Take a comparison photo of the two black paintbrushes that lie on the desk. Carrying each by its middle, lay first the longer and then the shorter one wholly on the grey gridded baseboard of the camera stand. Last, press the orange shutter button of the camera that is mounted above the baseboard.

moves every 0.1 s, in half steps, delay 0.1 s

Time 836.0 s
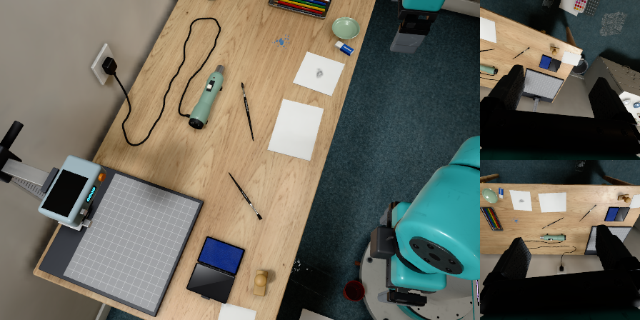C568 R559644367499600500486500401094 L544652272500600500486500401094

hold
R496508502
R488518507498504499460
R475540515497508498460
R462562520496512495460
R451580525493516493460
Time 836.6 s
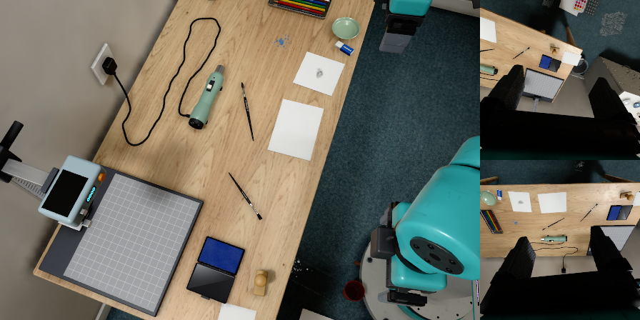C568 R554652370502600498480499402071 L544652272500600500486500401094

R448586527491520492465
R448586530491524492500
R446588529492526490500
R446586529491528489500
R445586528490530490500
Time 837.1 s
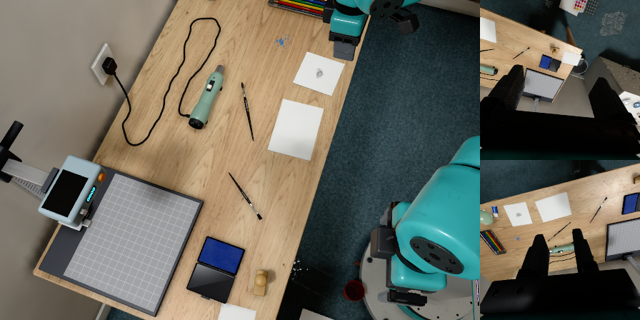C568 R539676378510599488458493409036 L544652272500600500486500401094

R446588529490530490500
R446586526489532488500
R446586526487532487500
R445588528488532489500
R446588529488534489500
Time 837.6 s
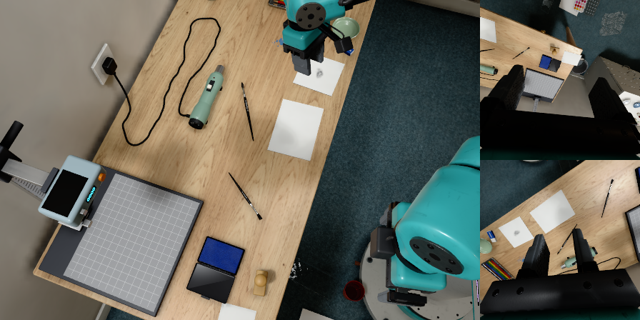C568 R524700386515595473432490427036 L544652272500600500486500401094

R445588528489534488500
R445588528489532488500
R445586528488530489500
R446586526488530489500
R447586524489530488500
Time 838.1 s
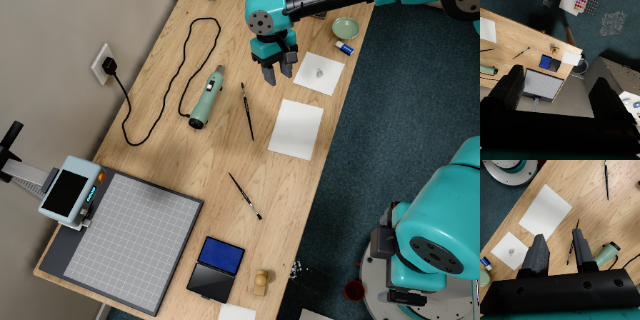C568 R511722393515590459414492450036 L544652272500600500486500401094

R449590526491528489500
R453590523491526492500
R455596523491524492500
R459598521491522492500
R467602516492520494500
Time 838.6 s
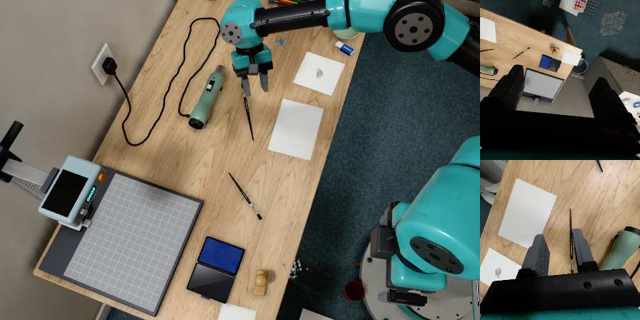C568 R497747399512584448404498473036 L544652272500600500486500401094

R475600512495516497500
R483592508497510498500
R491580503
R496556502
R499536502
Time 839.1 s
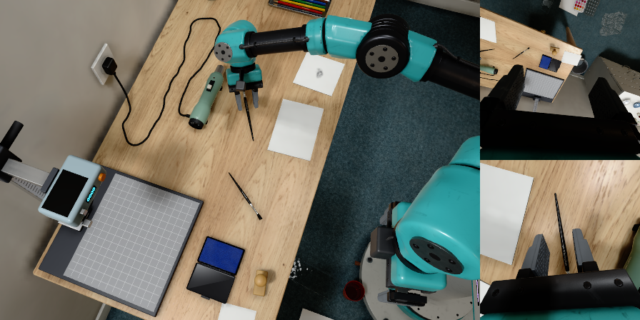C568 R492773402510582443401500483036 L544652272500600500486500401094

R499518502
R500506500
hold
hold
hold
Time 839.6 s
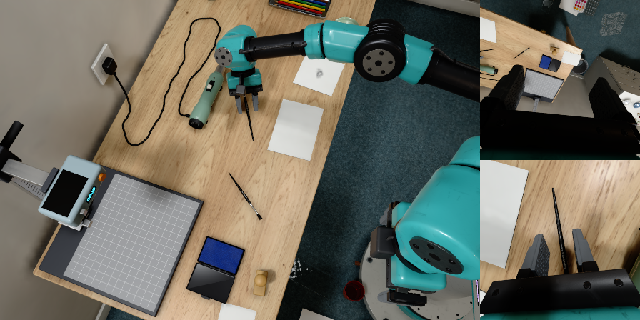C568 R492775402509582443401500483036 L544652272500600500486500401094

R500502500
R500506500
R503508499
R503508499501500498500
R502508501
R500508500
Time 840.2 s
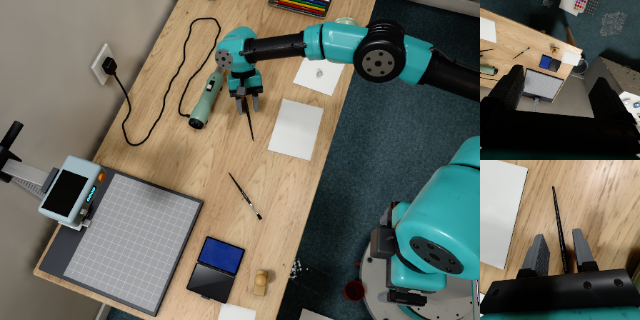C568 R492777402510582444401500483036 L544652272500600500486500401094

R502508501
R500510500
R500510500
R500508500
R502508501
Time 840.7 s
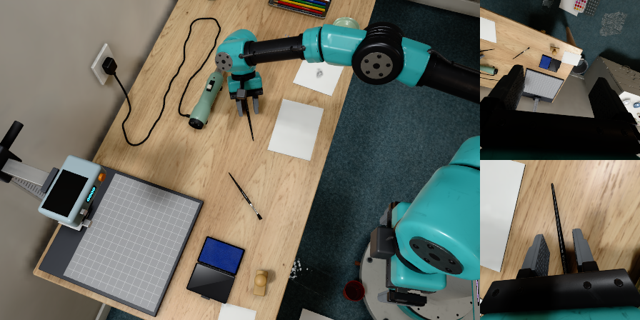C568 R492779402510582444401500483036 L544652272500600500486500401094

R500510500
R500510500
R500510500
R500510500
R500500500
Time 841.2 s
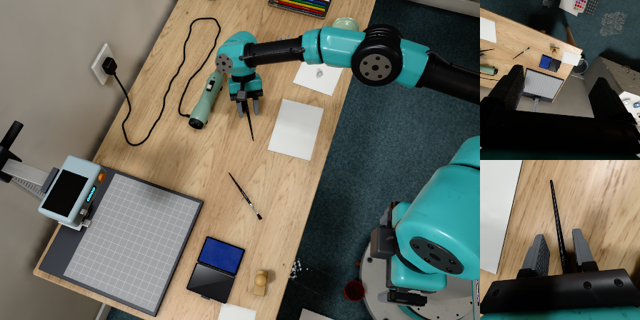C568 R492781402510582444401500483035 L544652272500600500486500401094

hold
hold
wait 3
R500498500
R500498500500498500464
hold
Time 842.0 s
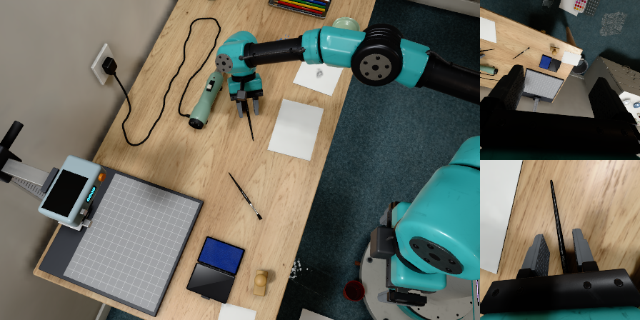C568 R492781402510582444402500483034 L544652272500600500486500401094

R501500498500500500500
hold
hold
hold
hold
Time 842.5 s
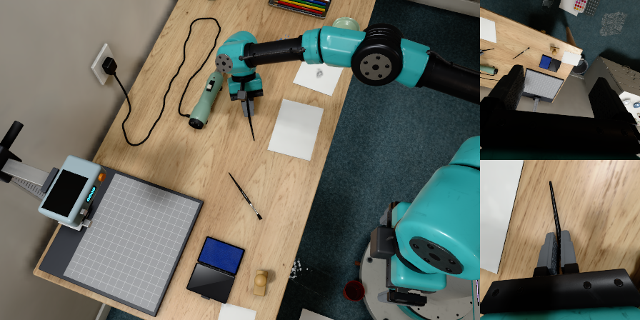C568 R493781402510582444402500483007 L544652272500600500486500401094

hold
R500486500
R498468499
R492442487501502503500
R484428470499504504500
R472436445500506507500
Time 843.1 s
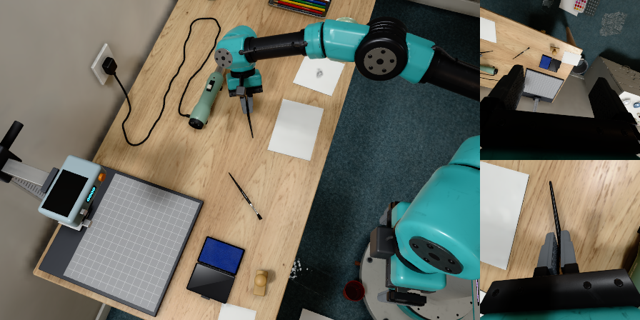C568 R492772400508582444401499484007 L544652272500600500486500401094

R461460422502510511500
R452480407501512516500
R452494404502514518500
R450500403501516520500
R449498405500516522500
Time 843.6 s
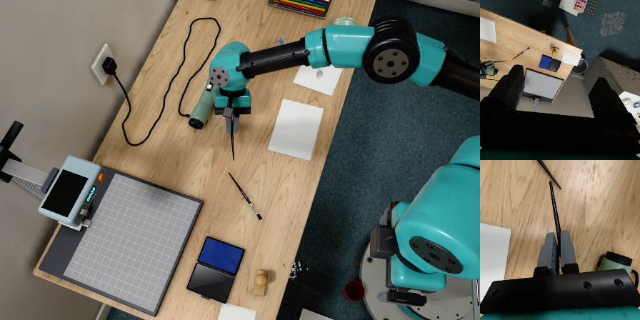C568 R478764375489583445401484495007 L544652272500600500486500401094

R449500405501516523500
R449500405501518523500
R451500406501518523500
R451500406501518523500
R451498406503518524500
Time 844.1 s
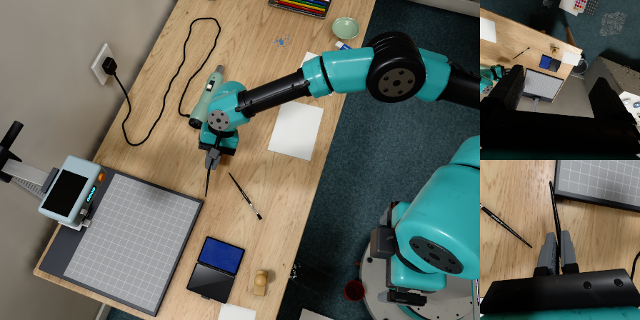C568 R464764348464579450407464511007 L544652272500600500486500401094

R451498406503518521500
R452500407503516521500
R451500406503516521500
R451498406501514520500
R450500403500512517500
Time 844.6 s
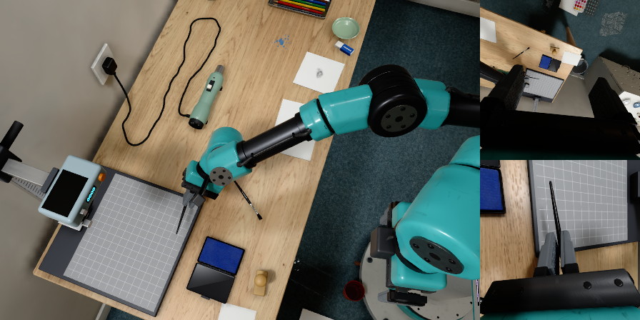C568 R450763322443570458418447523007 L544652272500600500486500401094

R453504410501512516500
R454510411501510513500
R465524428
R476536450501502503500
R486534474
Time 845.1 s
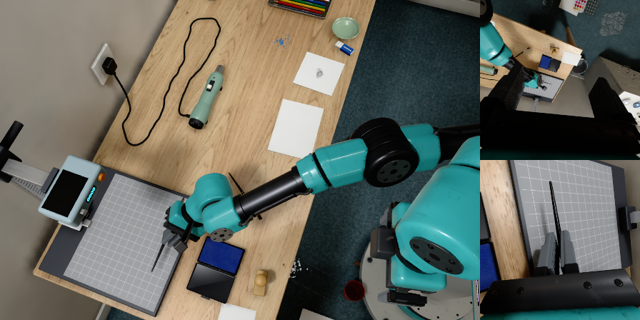C568 R440768302434566463425440528007 L544652272500600500486500401094

R494526491
R499514502
hold
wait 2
R500502500
R500508500
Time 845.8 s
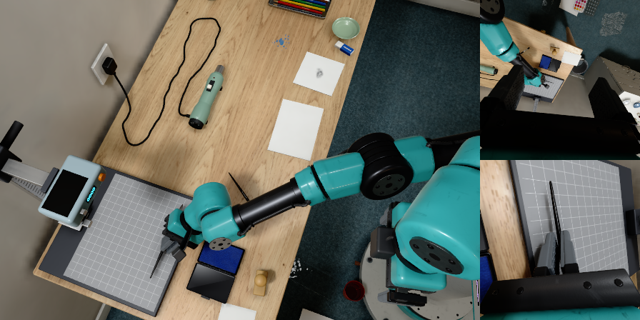C568 R439771300434565463425440528007 L544652272500600500486500401094

R500510500
R500510500
R500508500
R500510500
R500508500
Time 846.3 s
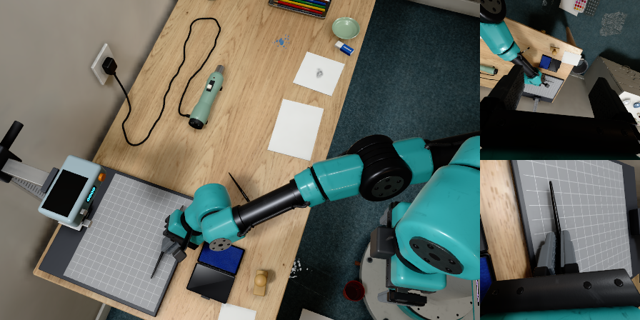C568 R439773300434565463425440528007 L544652272500600500486500401094

R500508500
R500508500
R500500500
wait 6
R500498500500500500510
R500496500
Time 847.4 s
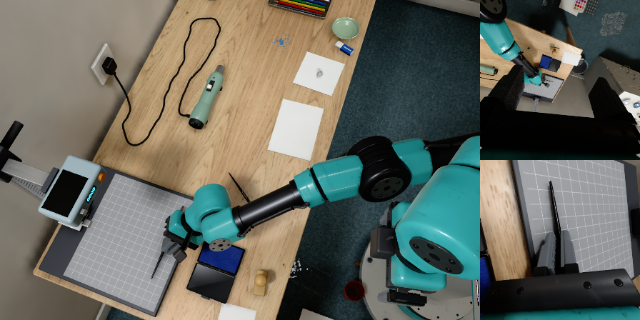C568 R439774300434566463425440528007 L544652272500600500486500401094

R500494500
hold
hold
hold
hold
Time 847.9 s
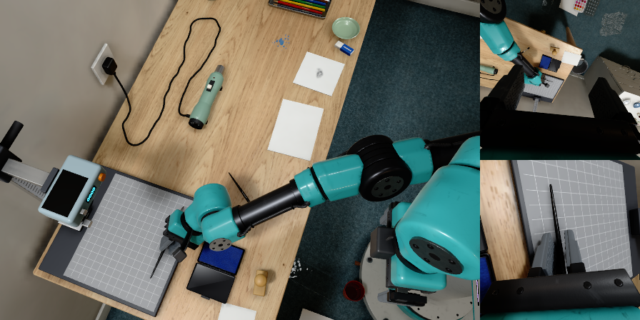C568 R439773300434566463425440528017 L544652272500600500486500401094

hold
hold
hold
R502486497
R507468497501498498500
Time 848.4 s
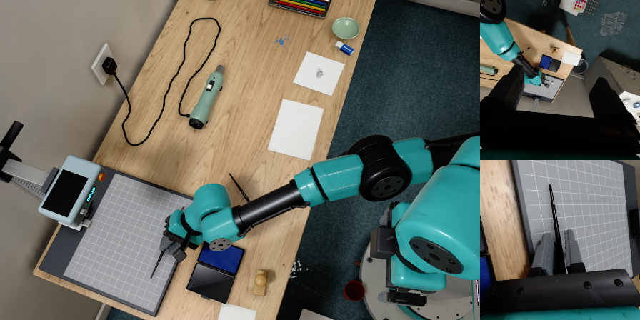C568 R440773300434566463425440528017 L544652272500600500486500401094

R515440503502496497500
R523422516501496496500
R532418539501498491500
R536432561503502488500
R539448582505504486500
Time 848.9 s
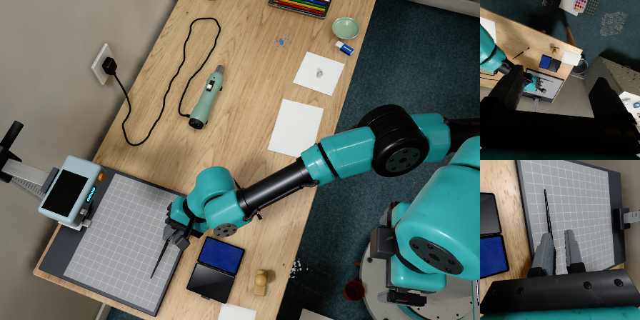C568 R447754308439570464421444526017 L544652272500600500486500401094

R538468594503506485540 L499502502
R538480601503508485540 L494510508500502500500
R536488600504510483540 L487524515498504499460
R535492601504512483540 L474546531498506499460
R534492603505512486540 L463564543499508497460
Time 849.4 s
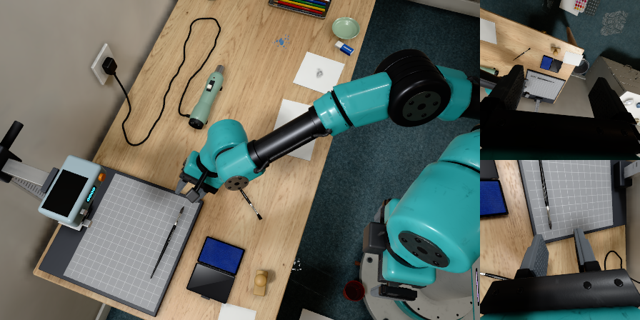C568 R456748332446578470417454530044 L542656275500600499484499401089

R534492603505512486540 L458576551498512496460
R534492603503514488537 L456580554498516496461
R535492604503516488500 L456582554498518496500
R537490602505516489500 L454582553498518496500
R534490603505514489500 L454582556498520496500
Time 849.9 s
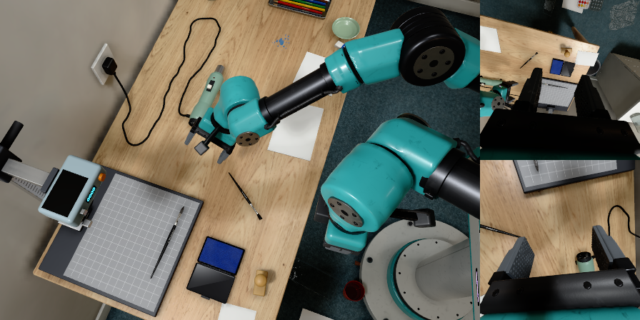C568 R467746363452586481417463541093 L529680291505600497469498405039

R534492603505516489500 L456580554498520496500
R535492601504516491500 L456580554496520495500
R535490601503516492500 L456580554496522495500
R534490603505518493500 L456582554496522495500
R535490601505518493500 L454580553496522495500
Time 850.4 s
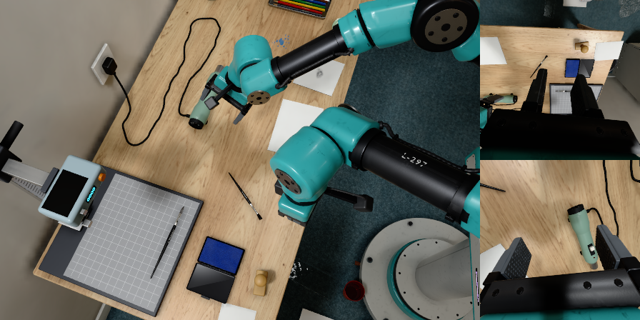C568 R477743392457590491421468552094 L517702306509599492450497413036

R534490603505518493500 L454582553496524495500
R534490603505518493500 L456582554498522496500
R534490599503516495500 L457580553498522496500
R533492597504516498500 L454582553496522495500
R527492584503514499500 L455582552496520495500
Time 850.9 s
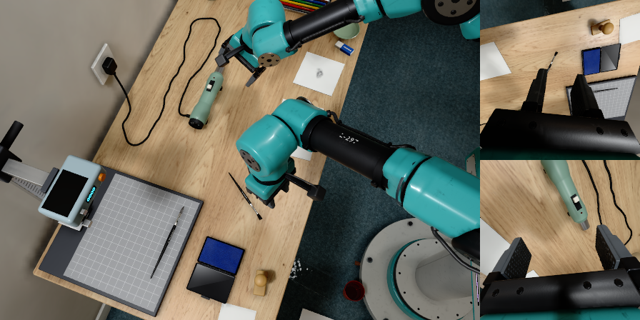C568 R487740420461592501429469564094 L504725321512598486432498426036

R521494565500512500500 L459584549498520496500
R514494546500508500500 L461590546498518496500
R509496526 L463590543498516496500
R504500512 L469594539498516496500
L472598534499516497500
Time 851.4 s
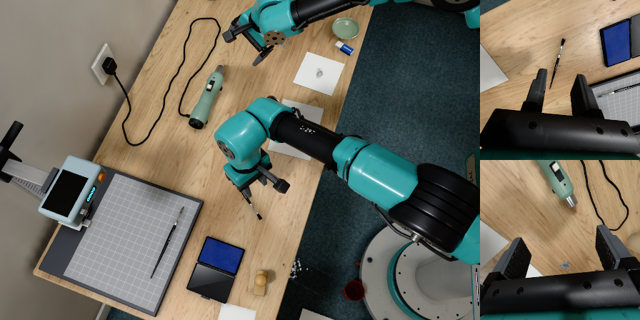C568 R491739431461592503433469568094 L494749333514597482421500439036

L478602526498512499500
L485600519498508499500
L492588512
L495570504
L497546501
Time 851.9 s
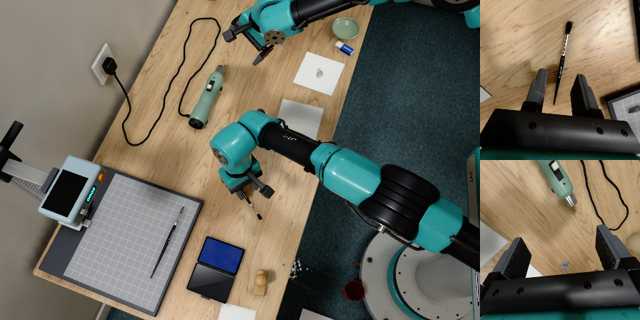C568 R491739431461592503433469568094 L491773338514597480417500444036

L500528500
L500512500
L500504500
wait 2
L500502500
L500506500500502500500
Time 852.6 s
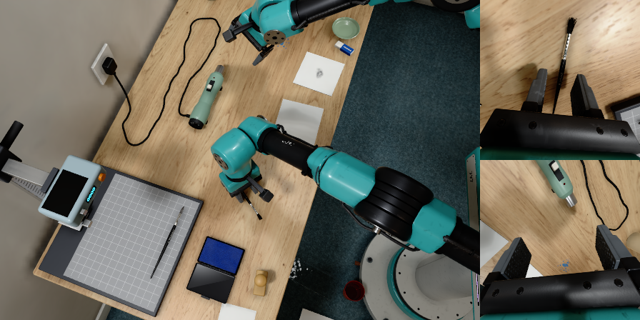C568 R491739431461592503433469568094 L490778338514597480417500444036

L499510502
L499510502
L500510500
L500510500
L500510500
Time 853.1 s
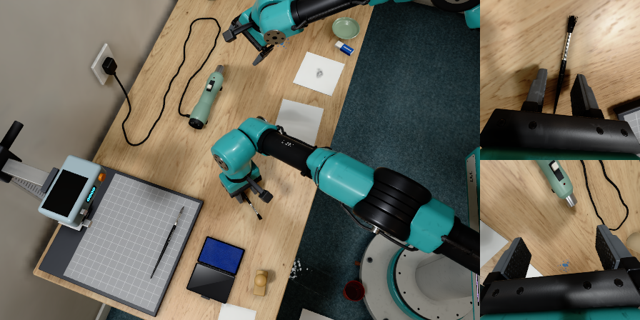C568 R491739431461592503433469568094 L490781338513597480417500445036

L500510500
L500510500
L500510500
L500508500
L500510500
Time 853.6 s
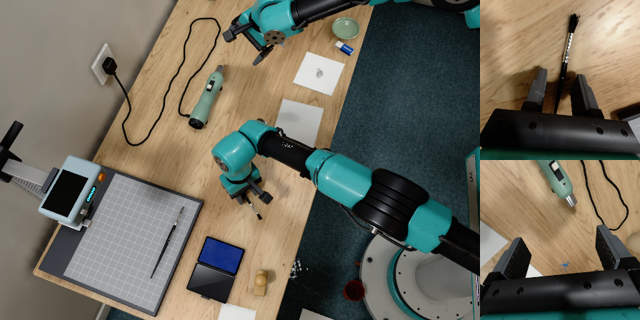C568 R491739431461592503433469568094 L490783338513597480417500445036

L500510500
L500510500
L500500500
hold
hold
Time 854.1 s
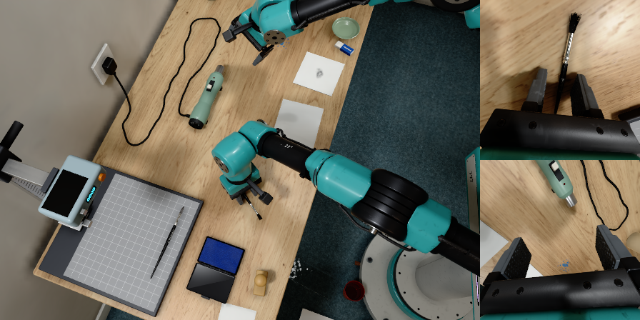C568 R491739431461592503433469568094 L490784338513597480417500445036

hold
hold
hold
L500498500
L500498500500500500464
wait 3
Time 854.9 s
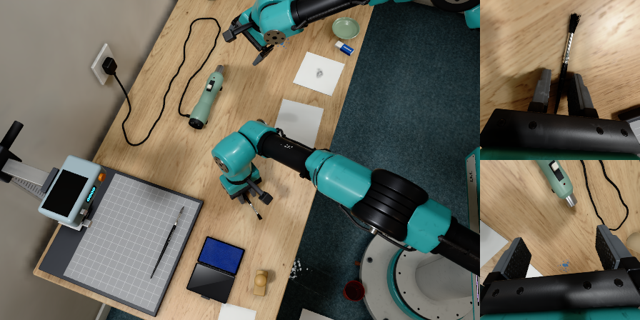C568 R491739431461592503433469568094 L490784338513597480417500445022

hold
hold
hold
hold
L500486500
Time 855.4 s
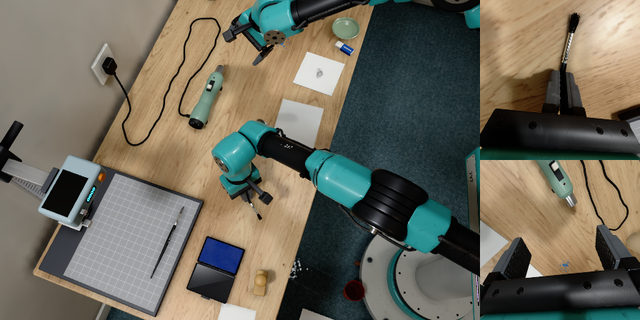C568 R491739431461592503433469568094 L490784338513597480417500445006

L498468499499502502500
L492444494498506506500
L482428490498512511500
L465430481499520516500
L447448471499526519500
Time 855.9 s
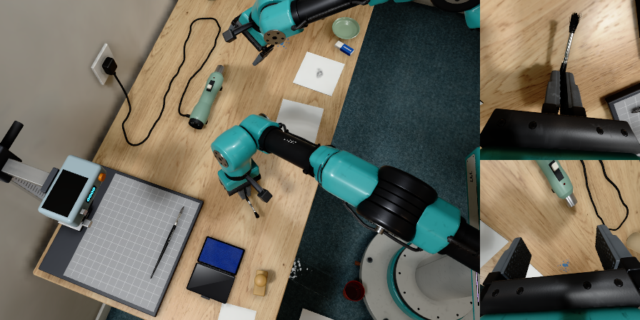C568 R491739431461592503433469568094 L488772337508597478414496449006

L439470466498526521500
L439486466497526522500
L440498467497526522500
L439498466497528522500
L441498469497528522500
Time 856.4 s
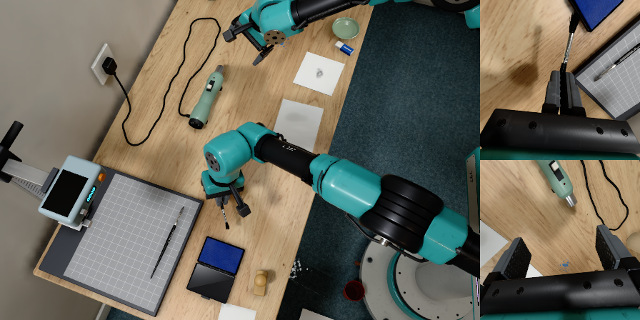C568 R491739431461592503433469568094 L471765327481596478406476474006

L443500471497526522500
L443500471497526522500
L443500471499528523500
L443498471499526523500
L441498469497526522500
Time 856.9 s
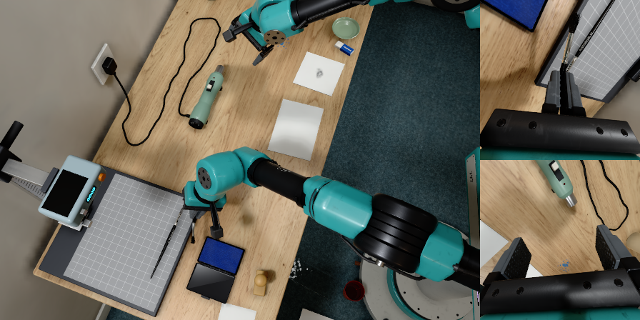C568 R491739431461592503433469568094 L455764319457589484410456500006

L438498467497528522500
L433500464499528523500
L428504460499526523500
L426510459498524521500
L439526466498516513500
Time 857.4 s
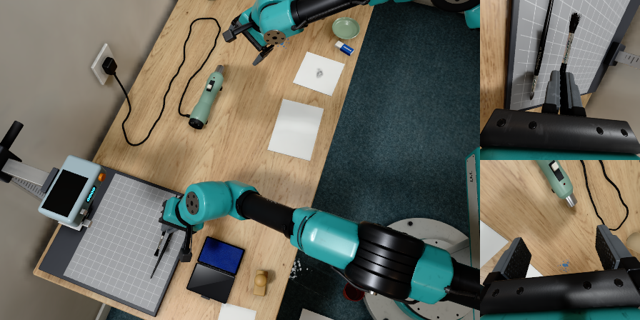C568 R491739431461592503433469568094 L436764310437577495424439522006

L460536477500508507500
L478536490
L492524494
L497512501
hold
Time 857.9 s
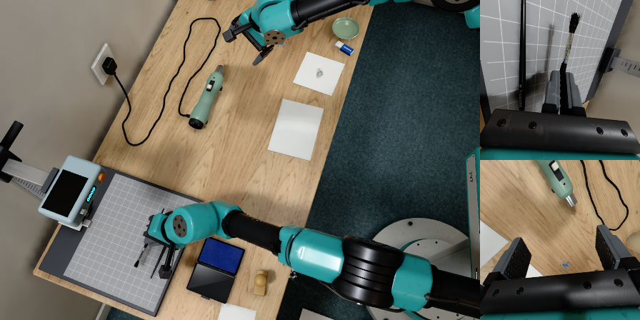C568 R491739431461592503433469568094 L429772306433574499428436527006

hold
hold
hold
L500504500
L500510500
L500512500
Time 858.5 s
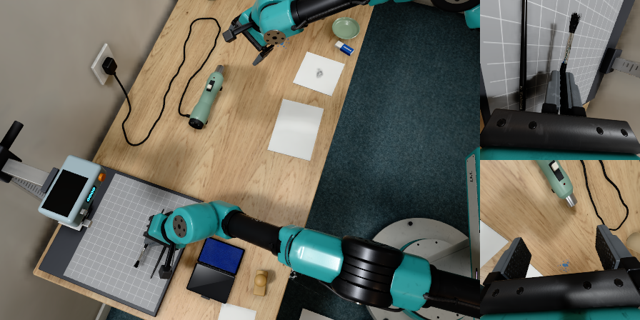C568 R491739431461592503433469568094 L429773306433574499428436527006

L500510500
L500508500
L500508500
L500508500
L500508500
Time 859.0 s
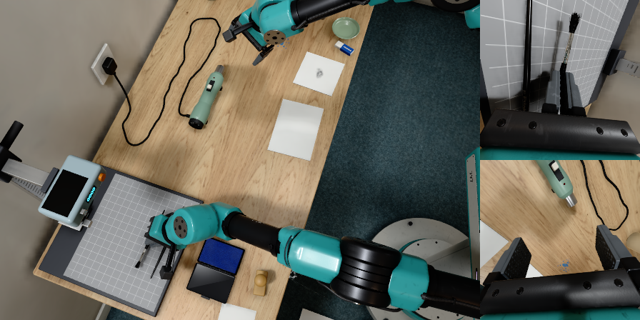C568 R491739431461592503433469568094 L429775306433574499428436527006

L500508500
L500508500
L500508500
L500506500
L500500500
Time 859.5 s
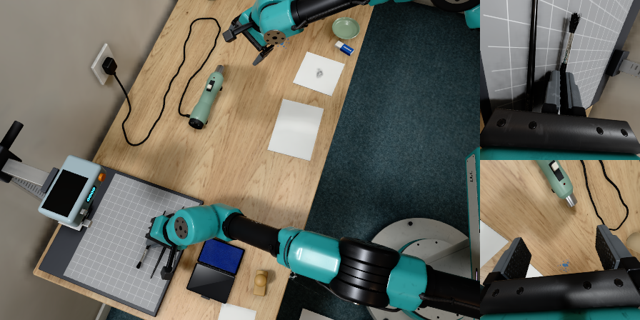C568 R491739431461592503433469568094 L429777306433574499428436526006

hold
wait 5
L500498500500500500511
L500496500
L500494500
hold
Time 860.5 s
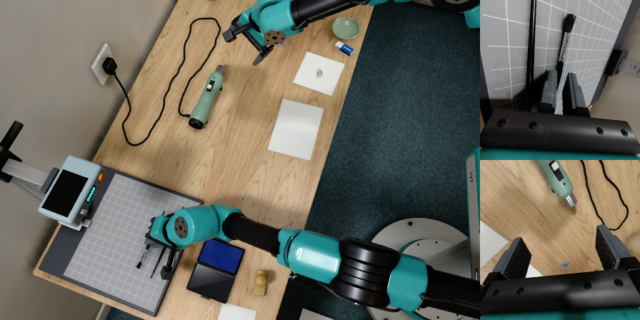C568 R491739431461592503433469568094 L429776306433574499428436526016

hold
hold
hold
hold
L501486498
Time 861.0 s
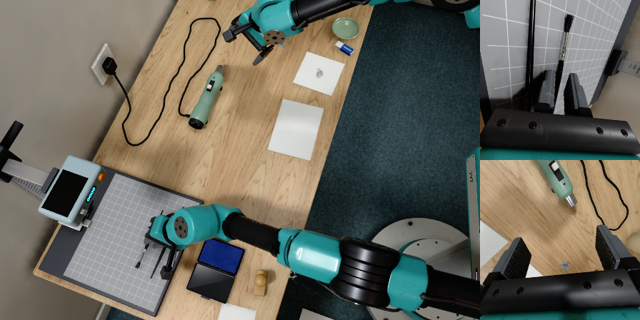C568 R491739431461592503433469568094 L429776306433574499428436527017

L505470496500502500500
L511444498499504502500
L516422499496504502500
L518406498494506505500
L518406498493508507483
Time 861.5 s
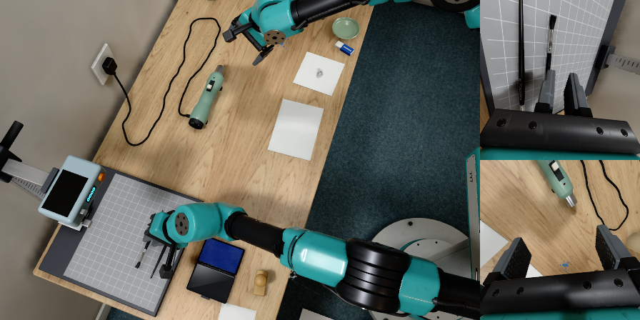C568 R491739431461592503433469568094 L431762305432573499430435530017

L520402499490510510500
L519402504491510513500
L521400505492510516500
L522402507490510518500
L520400509492512519500
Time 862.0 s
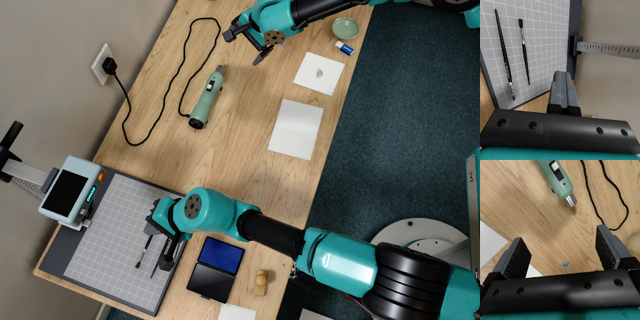C568 R491739431461592503433469568094 L437735306423564499442430541000

L520400509494512520500
L520400509495512521500
L521402512495512521500
L518400512496512524500
L514400515496510524500
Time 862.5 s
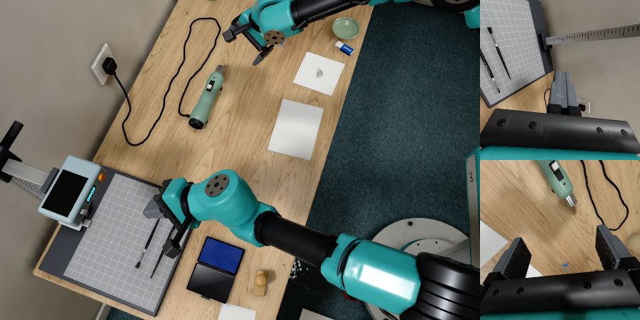C568 R491739431461592503433469568094 L443707309412547505462423551000

L504404515499508523500
L495406518501508523500
L478428521503504521500
L465452522503502517500
L467480516502500511500
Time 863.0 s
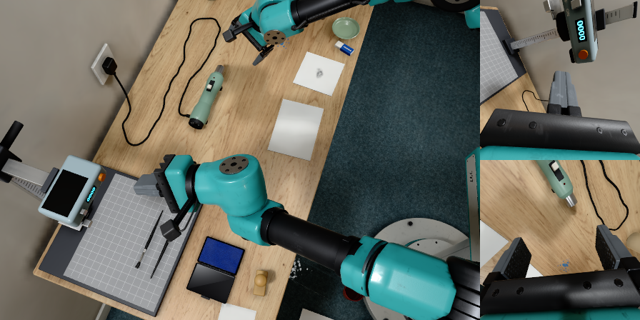C568 R491739431461592503433469568094 L441684314405528511481417553000

L478492507501498506500
L488498504501498503500
hold
L500502500
L500502500
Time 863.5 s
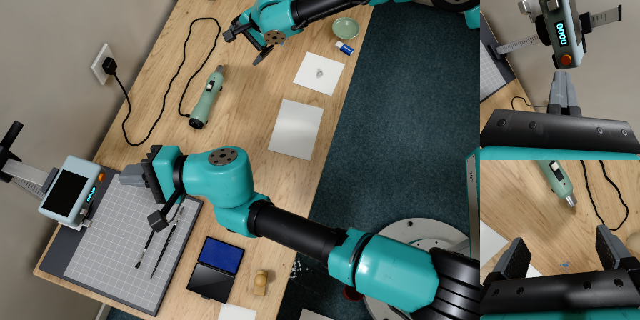C568 R491739431461592503433469568094 L437682315403524510484416552000

hold
hold
L498500499
L495498497
L492498494
L490498493
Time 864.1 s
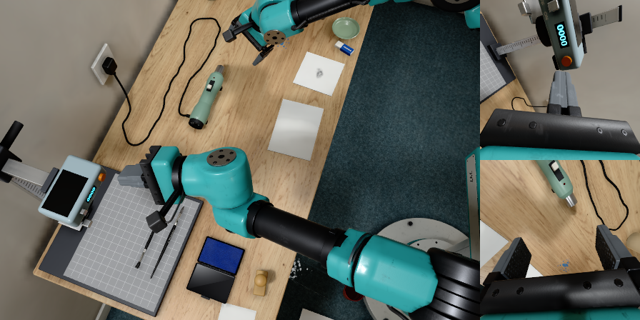C568 R491739431461592503433469568094 L436682315404524510484416552000

L490498493
L493498493
L495498494
L492498494
L492498494
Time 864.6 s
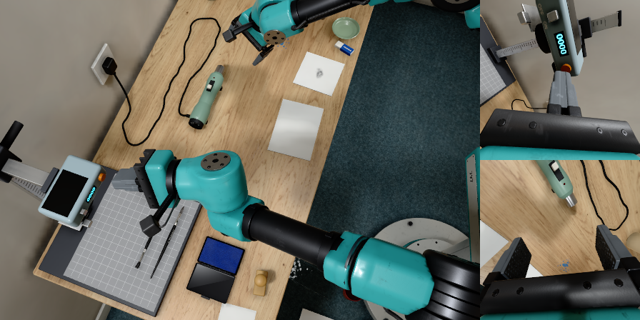C568 R491739431461592503433469568094 L434681313403524510484416552000

L492500494
L492500494
L492500494
L492498494
L490498493
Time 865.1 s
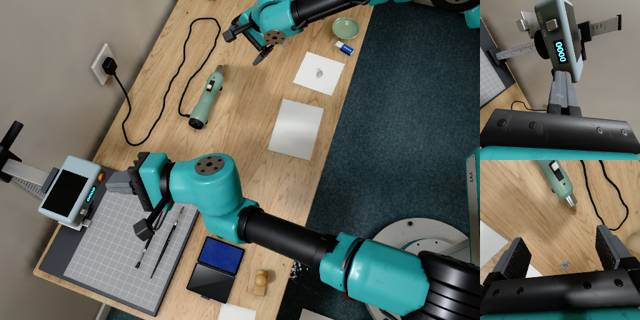C568 R491739431461592503433469568094 L432681312404524510484416552000

L492498494
L491500499
L491500503
L492500504
L493500503
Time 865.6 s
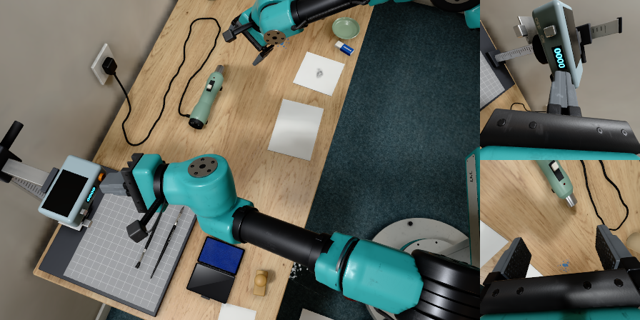C568 R491739431461592503433469568094 L429681311404524510484416552000

L494500501
L494500501
L493500503
L493500503
L493500503
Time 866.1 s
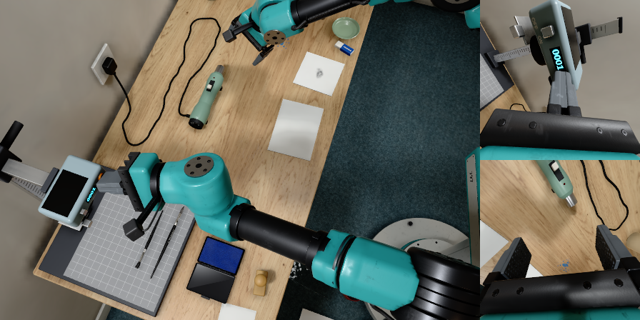C568 R491739431461592503433469568094 L428681312404524510484416552000

L491500503
L500500500
hold
hold
hold
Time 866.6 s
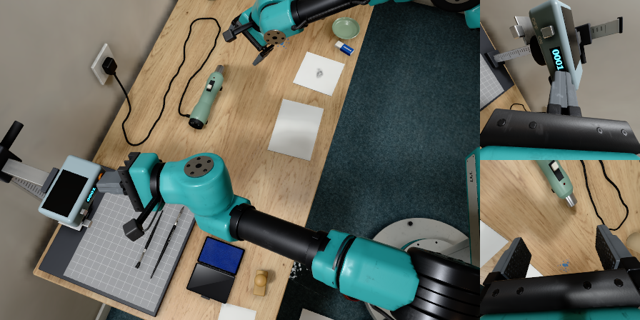C568 R491739431461592503433469568094 L428681312404524510484416552000

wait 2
L508500498501502498500
L522500493499502494500
L545502487497504491500
L566504482496506488540
L576502477495506487540
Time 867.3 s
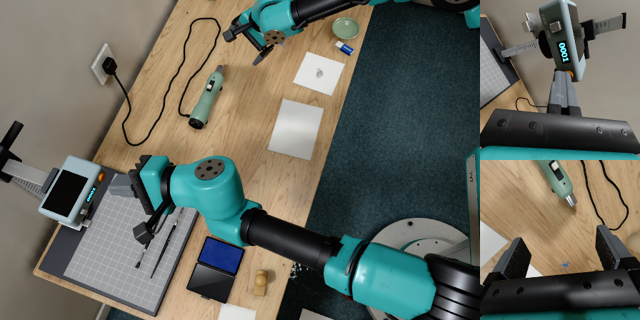C568 R491739431461592503433469568094 L435681310405529512482418554000

R500500500 L581504478496506485540
L582502479496506485540
L582502479496504488540
L570502482497504491540
L556504485497504491540
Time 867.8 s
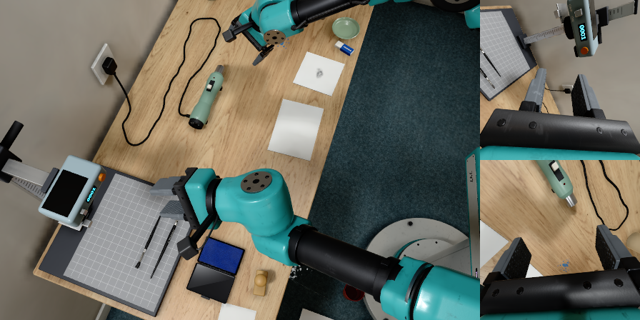C568 R491739431461592503433469568094 L458682303410541515475423558048

L538504490497502493540
L523500494499500497537
hold
hold
hold
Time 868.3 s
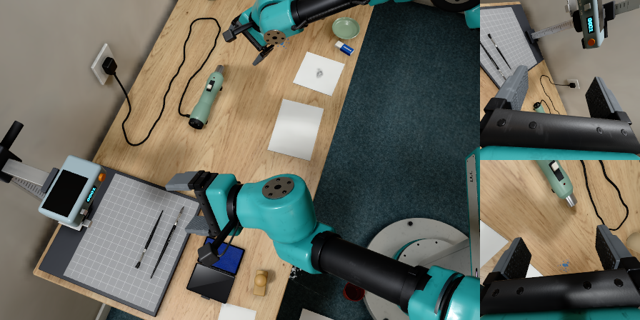C568 R491739431461592503433469568094 L464682302411544516473424559088

L500500500
hold
hold
hold
hold
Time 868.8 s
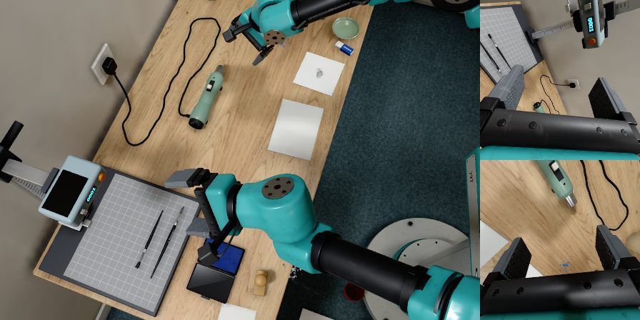C568 R491739431461592503433469568094 L464682302411544516473424559094

hold
hold
hold
hold
hold
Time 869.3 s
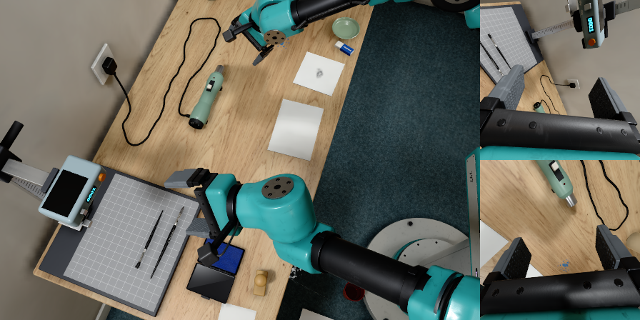C568 R491739431461592503433469568094 L464682302411544516473424559094

done
